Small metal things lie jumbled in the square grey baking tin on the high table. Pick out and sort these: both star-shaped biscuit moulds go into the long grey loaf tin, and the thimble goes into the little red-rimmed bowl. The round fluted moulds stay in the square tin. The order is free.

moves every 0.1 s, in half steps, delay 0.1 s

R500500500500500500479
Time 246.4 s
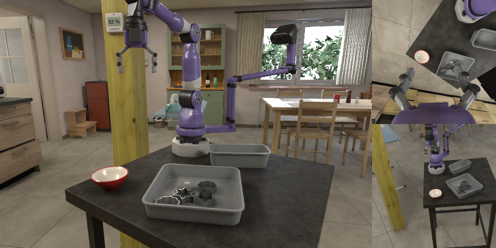C513 R465503431500600500599500516082

R502502497
R507506493500498500500
R518516481500492500500
R530530467500488500500
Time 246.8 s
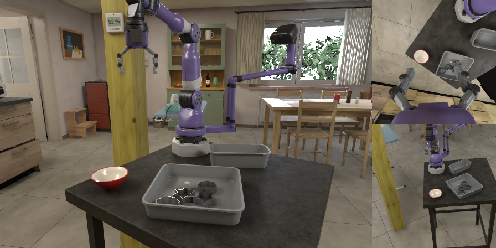C513 R466504430500600500598500517082

R538544458500486500500
R540556455498486499500
R542562453498484499500
R543564452500484500500
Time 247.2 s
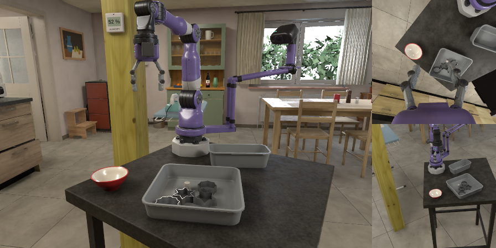C513 R474514421500600500596500528061

R544562453500484500500
R544562453498484499500
R543564452498484499500
R542564453498484499500
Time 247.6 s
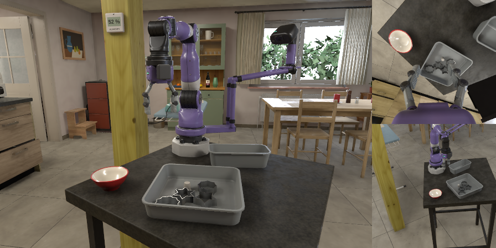C513 R484529410499600500592500539061

R543564452498484499500
R543564452498484499500
R543562452498484499500
R543562452498484499500
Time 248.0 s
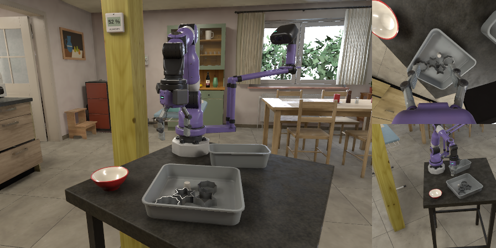C513 R493543399499600500586500550061

R543564452498484499500
R542564453498484499500
R542562453498484499500
R542560453498484499500
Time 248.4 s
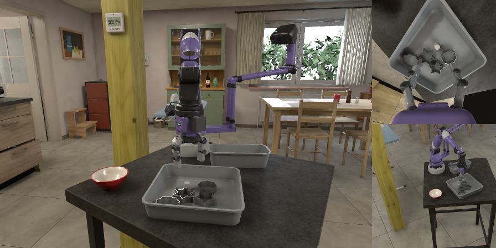C513 R501555390500600500581500559061

R537552460498486499500
R530540467498490499500
R519526476498494499500
R509514487498496499500
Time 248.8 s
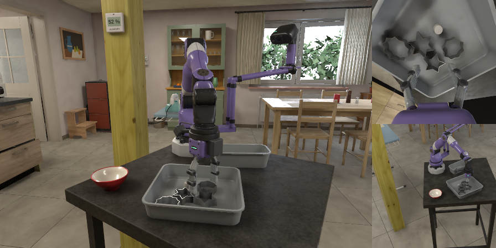C513 R510566382500600500574500567061

R503506495
hold
hold
R500500500
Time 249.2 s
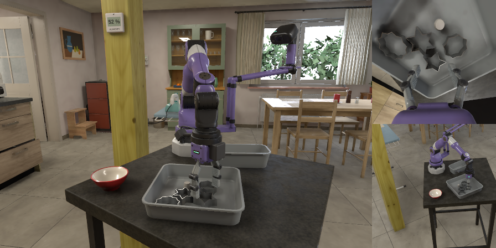C513 R511568380500600500573500568061

R502508501500498500500
R501518503
R501524503500498500500
R502526504500496500481
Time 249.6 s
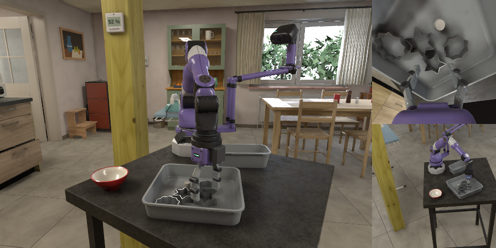C513 R511571380500600500572500569061

R502518504
R499510502
hold
hold
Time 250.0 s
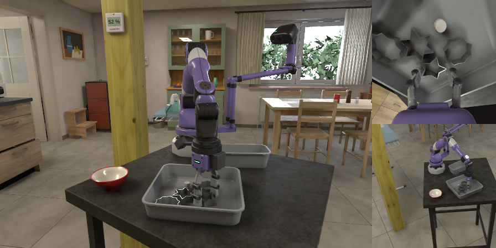C513 R511574381500600500571500570048

hold
R500490500
R501474503502500501490
R503446509500502500500
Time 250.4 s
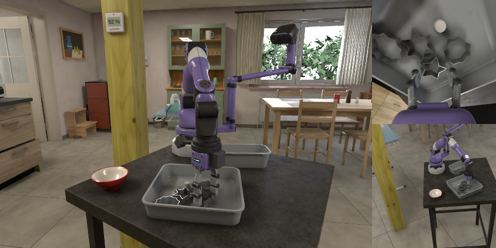C513 R511573381500600500571500570048

R510426521500506500500
R521428548502512501500
R530444574502516501500
R534468589501518498500
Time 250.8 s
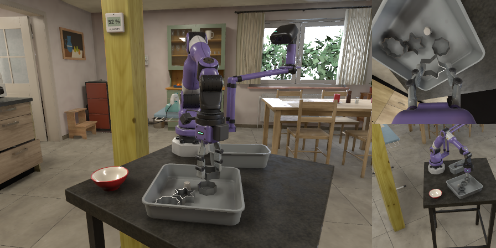C513 R514559386500600499574500567047

R537488595503520499500
R538496596503520499500
R538500596503520499500
R537502595503522499500
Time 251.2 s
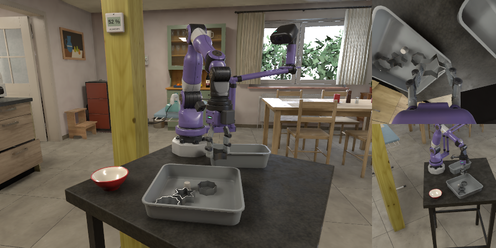C513 R523555409500600499584501554047

R537502595503522499500
R537506595504520498500
R536510592504518498500
R530512576501516498500
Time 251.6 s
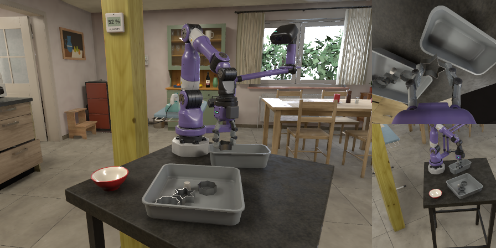C513 R531556430500600499592501540047

R523512559501514498500
R514508536503508499500
R508504517503504499500
R503502507
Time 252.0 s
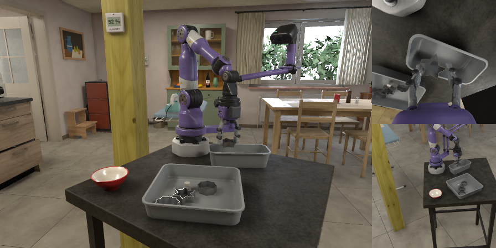C513 R535558441500600499595500533047

hold
hold
R500512500
R500528500
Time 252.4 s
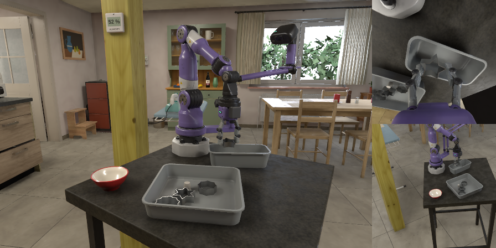C513 R535558441500600500595500532047

R499546502
R499558502
R500552500500500500500
R500538500500500500510
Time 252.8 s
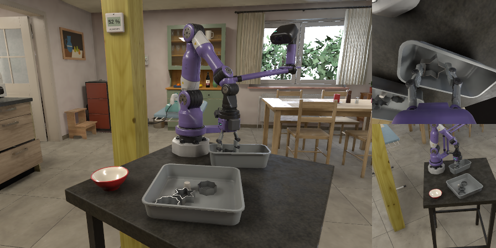C513 R535568442500600500595500532047

R500524500500500500500
R500512500
hold
hold
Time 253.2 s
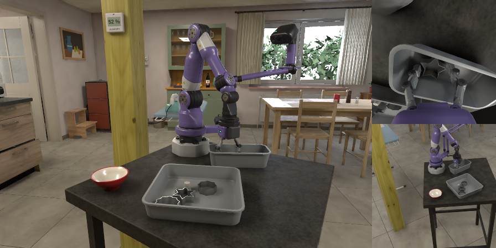C513 R535574441500600501595500532058

hold
hold
hold
R500488500
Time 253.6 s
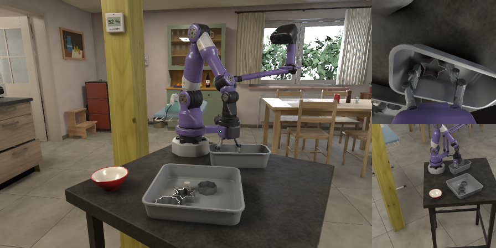C513 R535574441500600501595500532058

R500472500498500499476
R500450500
R498434499
R489444485500498500500
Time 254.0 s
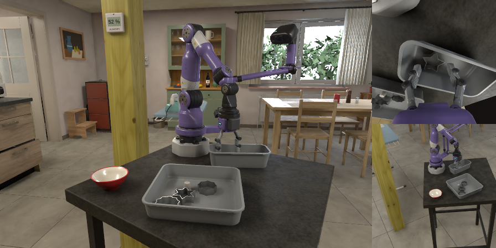C513 R535565442500600500595500532051

R477464470502496501500
R460484449502492501500
R446496430500490500500
R439500422499488502500
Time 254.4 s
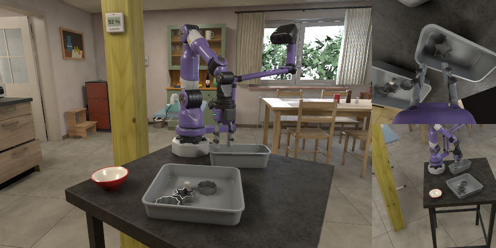C513 R530559435501600500594499535034

R436502420499488502500
R436506420499488502500
R436514420499488502500
R438524421497488501500
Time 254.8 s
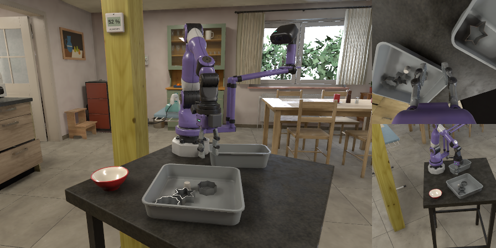C513 R514560415501600501590499544034

R440530425496488502500
R449528436498490503500
R462524450499494502500
R477516470497496501500
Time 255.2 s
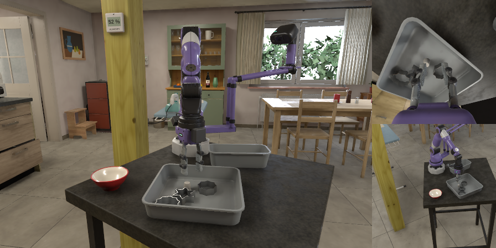C513 R502565400500600501586499551034

R489508485
hold
hold
hold
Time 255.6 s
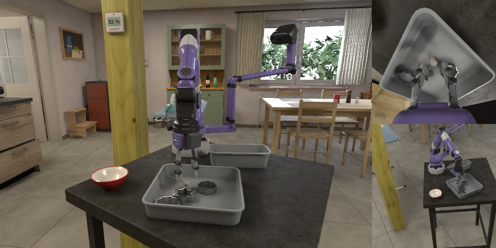C513 R500567397500600500585500552034

R501510498
R501518498
R500522500
R500524500500500500480
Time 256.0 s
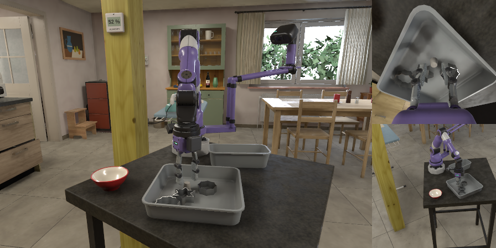C513 R500570397500600500585500552034

R498518499
R498510499
R500504500
hold
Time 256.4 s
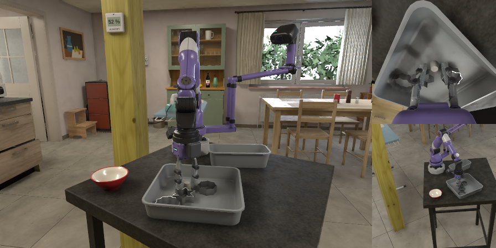C513 R500573397500600500585500552030

hold
hold
hold
R500500500500500500493
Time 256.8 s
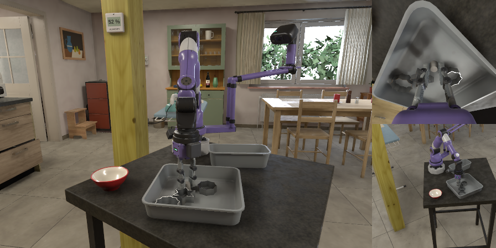C513 R500573397500600500585500552018

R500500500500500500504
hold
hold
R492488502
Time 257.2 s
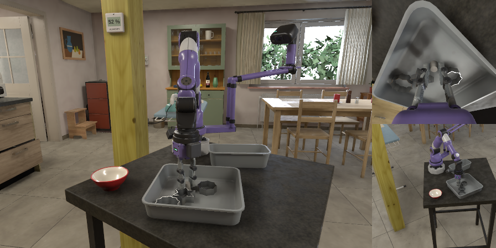C513 R500573397500600500585500552018

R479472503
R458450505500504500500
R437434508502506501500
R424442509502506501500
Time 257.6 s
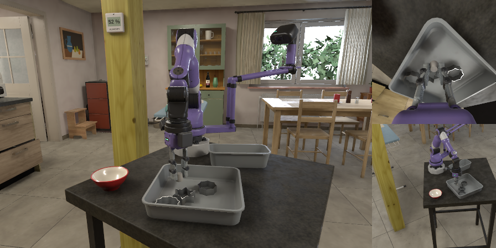C513 R493565398501600499586500551019

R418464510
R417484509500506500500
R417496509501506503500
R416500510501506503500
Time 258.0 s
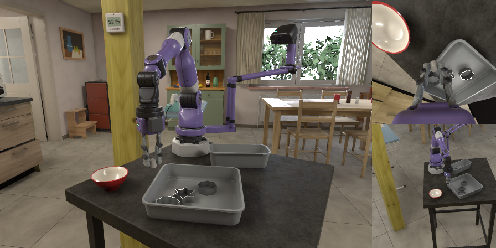C513 R475558400501600500588499547019

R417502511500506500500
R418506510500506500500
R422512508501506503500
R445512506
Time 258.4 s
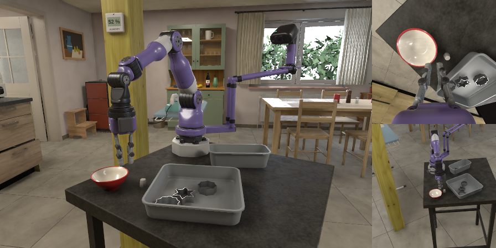C513 R457558402501600500590499543012

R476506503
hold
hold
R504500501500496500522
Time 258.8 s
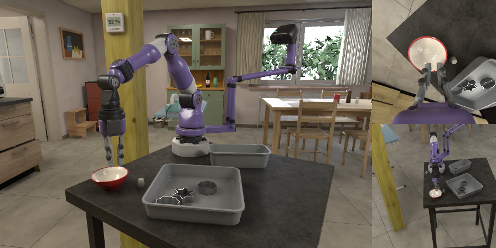C513 R452559403500600500591500542012

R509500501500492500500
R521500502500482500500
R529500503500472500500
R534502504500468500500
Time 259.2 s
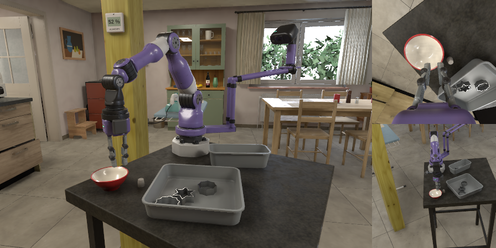C513 R455559403500600500586500552024

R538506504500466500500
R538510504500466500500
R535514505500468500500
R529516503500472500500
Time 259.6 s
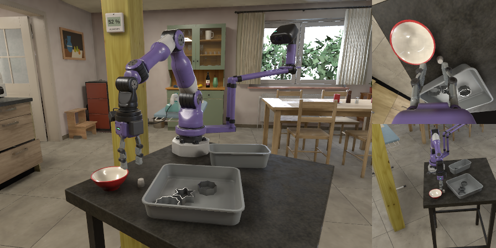C513 R463561404500600500569500572034

R522518503500480500500
R513518502501488498500
R507516500501494498500
R503514499
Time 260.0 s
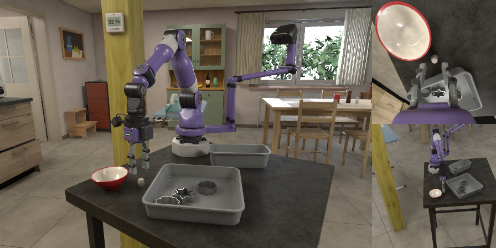C513 R467565404500600500559500581034

R500510500
R500506500
hold
hold
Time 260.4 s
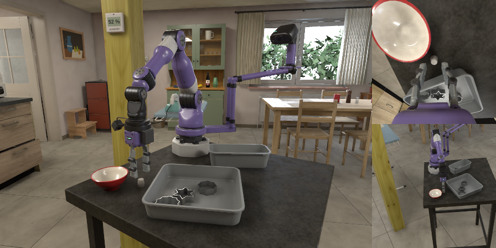C513 R468567404500600500559500581034

hold
R500510500
R500520500
R499528502
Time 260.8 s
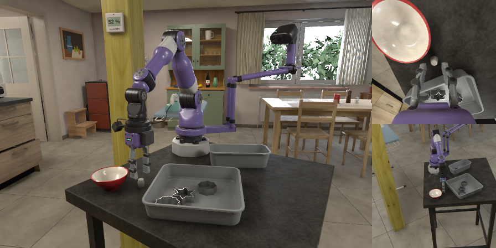C513 R468569404500600501559500581034

R499528502498500499479
R500520500
R500510500
hold
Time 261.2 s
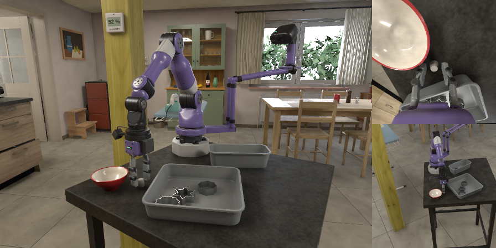C513 R468574404501600500559500581034

R500502500
hold
hold
hold
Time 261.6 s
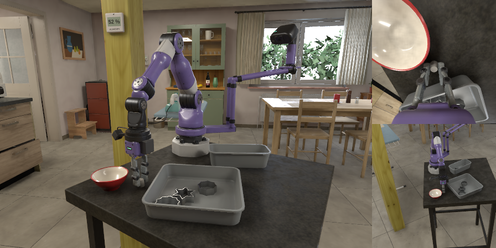C513 R468574404501600500559500581017

R500500500500500500494
hold
hold
R500488500
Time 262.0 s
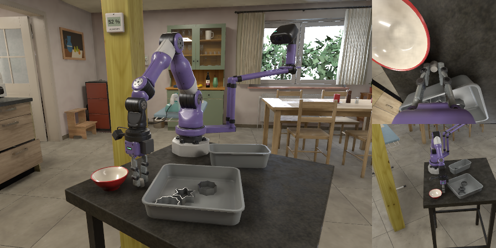C513 R468574404501600500559500581017

R500472500
R498454499
R493442500502504501500
R478454500502512501500
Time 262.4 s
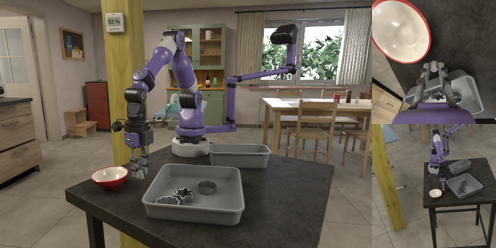C513 R467566404500600500559500581017

R463474497500518500500
R455490496500524500500
R449498497500528500500
R446500497500528500500
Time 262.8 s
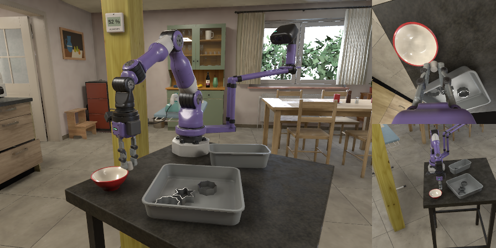C513 R459561404500600500571500571017

R449500497499528502500
R459500496499524502500
R471500497502518501500
R481500499502510501500
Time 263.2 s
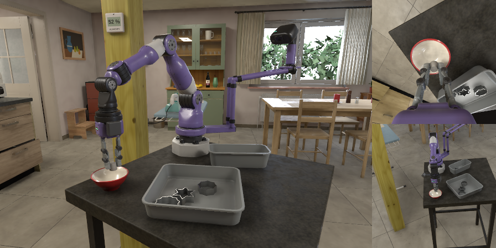C513 R449561403501600500583500555017

R491500499499504502500
R496500499
hold
hold
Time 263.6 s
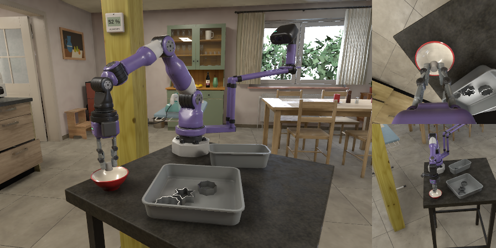C513 R447561403500600500585500553017

hold
R500508500
R500518500
R500532500
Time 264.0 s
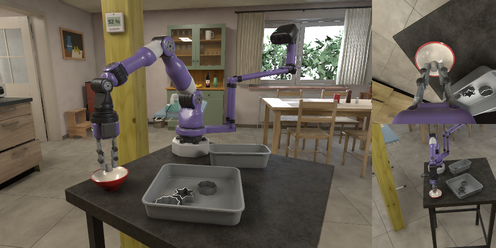C513 R447562403500600500585500553017

R500540500
R502538501
R500528500500500500510
R500516500500500500508
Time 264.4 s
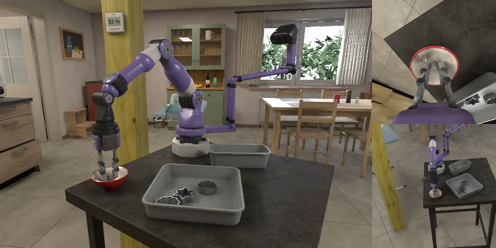C513 R447569403500600500585500553017

R500508500
hold
hold
hold
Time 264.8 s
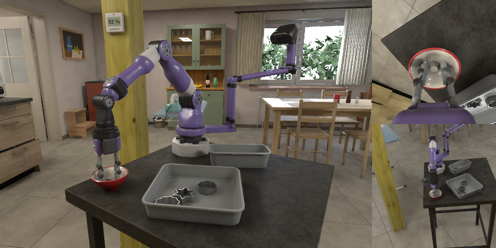C513 R447572403500600500585500553026

hold
hold
R500488500
R501474498500500500532
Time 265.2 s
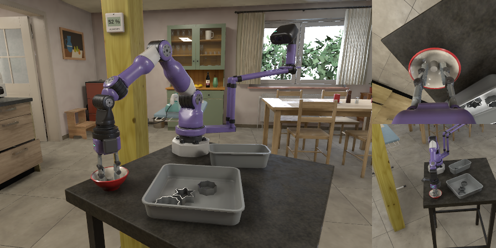C513 R447572403500600500585500553025

R504460498500502500500
R509456497500504500500
R530468489500512500500
R550486481500520500500
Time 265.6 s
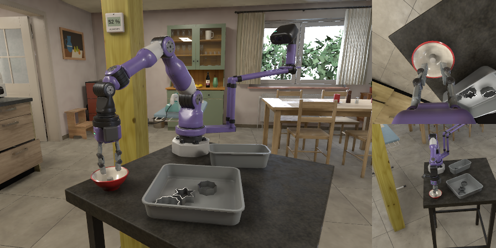C513 R449563402500600500586501550035

R565498476501526498500
R573500475501530498500
R576500474500532500500
R577500472498532499500
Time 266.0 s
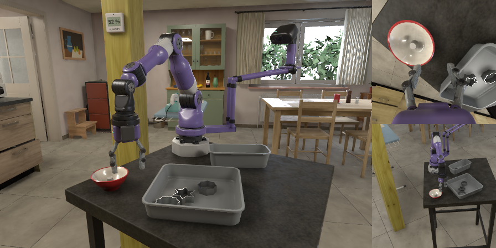C513 R464562397499600500595500531057

R577502472499530497500
R577502472499530497500
R575504471498530499500
R574506473500530500500
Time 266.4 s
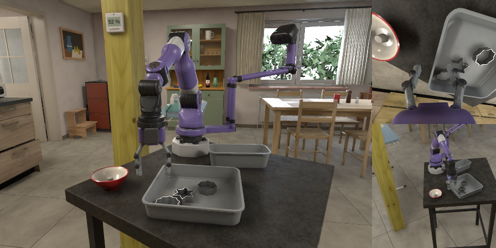C513 R481562391500600500600500508057

R570514475501528498500
R562520477499526497500
R546522483498518499500
R528520490498510499500
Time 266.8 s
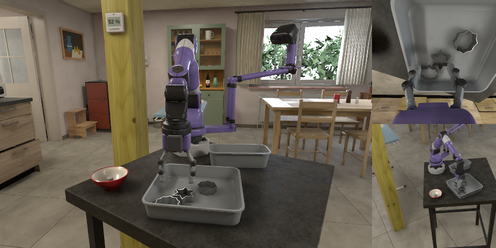C513 R495565386499600500599501488057

R513514495499506497500
R504506498
R500502500
R500502500
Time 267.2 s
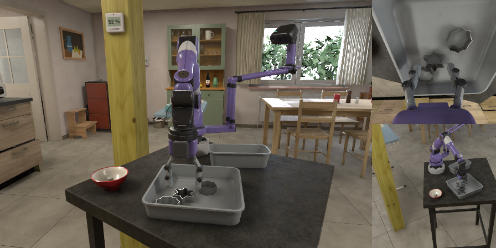C513 R498568385500600500599500484057

hold
hold
R500508500
R500518500
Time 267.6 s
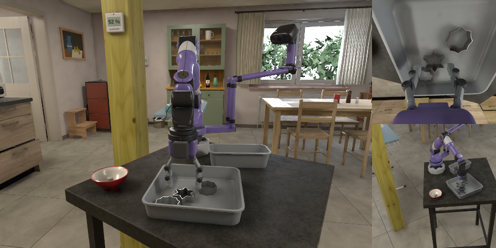C513 R498568385500600500599500484057

R500526500
R500526500500500500483
R500518500
R500510500
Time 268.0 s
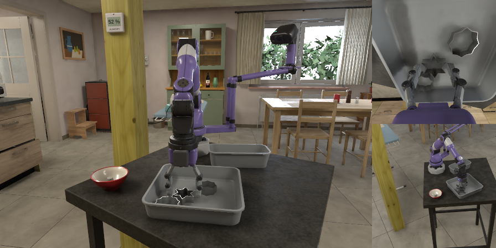C513 R498574385500600500599500484057

hold
hold
hold
hold
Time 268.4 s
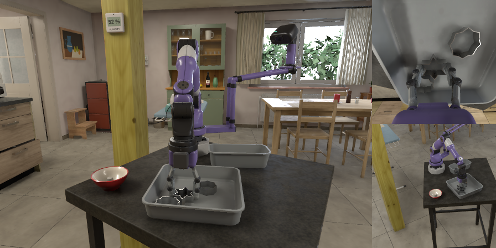C513 R498574385500600500599500484046

R500500500500500500492
hold
hold
R502490501
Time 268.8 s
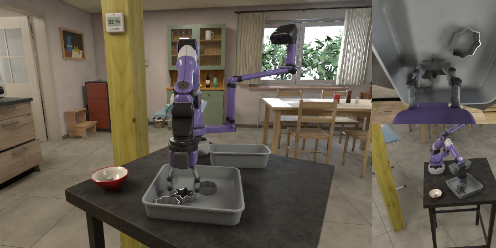C513 R498574385500600500599500484046

R504472505
R518446520500496500500
R537426535500490500500
R552430552502486501500
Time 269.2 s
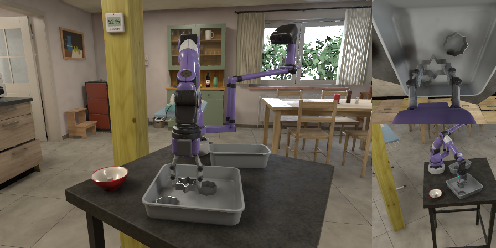C513 R501566388500600499599500486046

R563446564502484501500
R568468568501482498500
R569488569502482497500
R568498571503482499500
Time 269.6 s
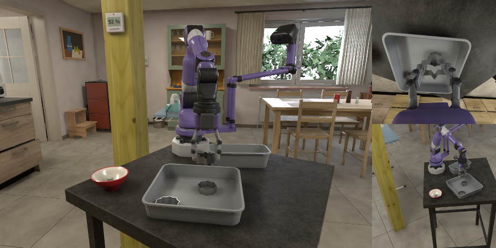C513 R514555402500600499600500498046

R568500571503482499500
R569500569501482498500
R569502569501482498500
R568502571503482499500
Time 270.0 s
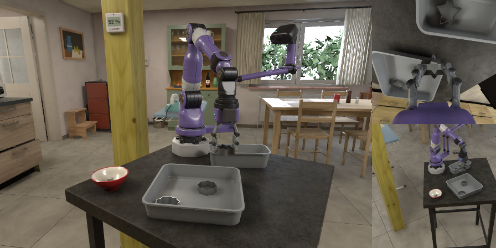C513 R529555417499600499599501512046

R568502571504482498500
R566506569502482497500
R564510566501484498500
R555512554501486498500
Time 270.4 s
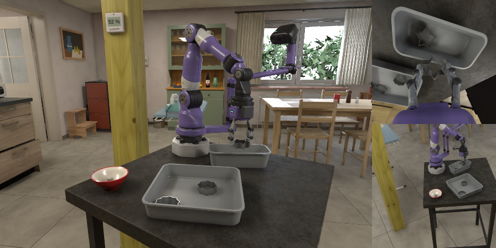C513 R544556432499600499597501525046

R543512544501488498500
R527508528
R513504513503498499500
hold
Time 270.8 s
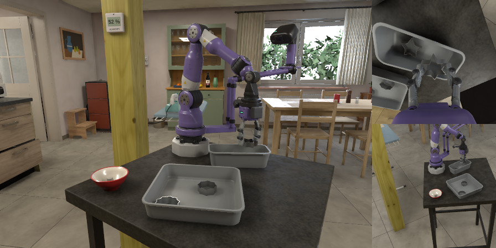C513 R552558440500600499595500531046

hold
hold
R502512501
R502528501
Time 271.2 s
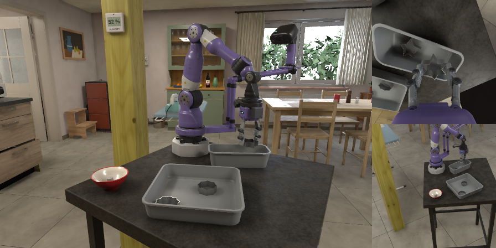C513 R552559441500600500595500531046

R502546501
R502558501
R500554500498498499500
R500540500498498499510
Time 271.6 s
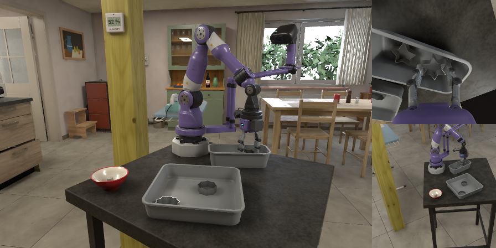C513 R553570441499600500595500532046

R500522500
R500510500
hold
hold
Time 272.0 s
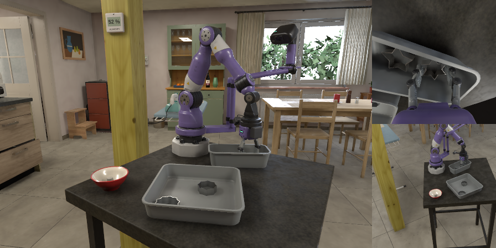C513 R553574441500600500595500532046

hold
hold
hold
hold
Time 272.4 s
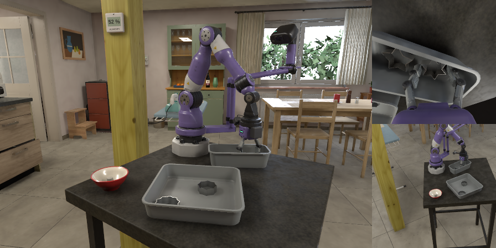C513 R553574441500600500595500532056

R500488500
R500472500
R500446500
R500424500
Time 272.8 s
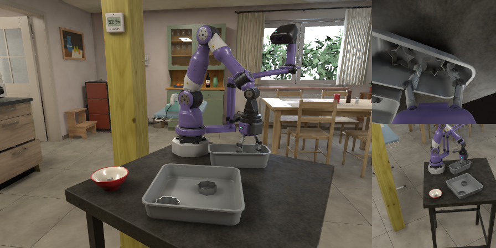C513 R553570441500600500595500532056

R500416500
R500420500
R500444500
R500468500
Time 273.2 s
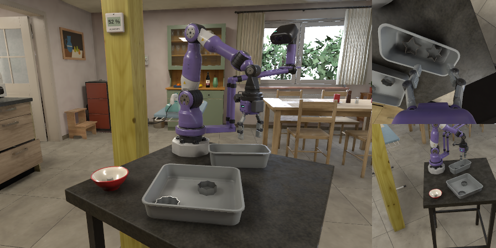C513 R553552441500600499595500532056

R500486500
R500496500
hold
hold
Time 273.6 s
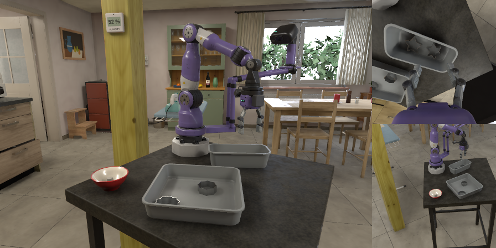C513 R553549441500600500595500532056

hold
hold
hold
hold
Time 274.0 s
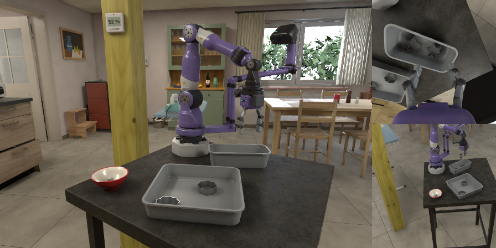C513 R553549441500600500595500532056

hold
hold
hold
hold
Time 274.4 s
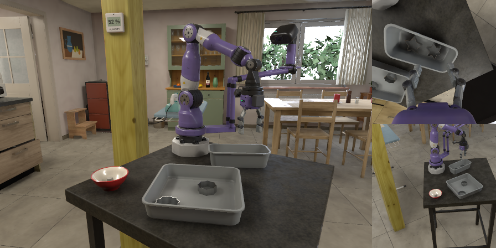C513 R553549441500600500595500532056

hold
hold
hold
hold
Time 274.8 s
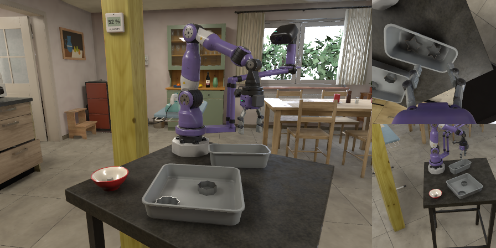C513 R553549441500600500595500532056

done
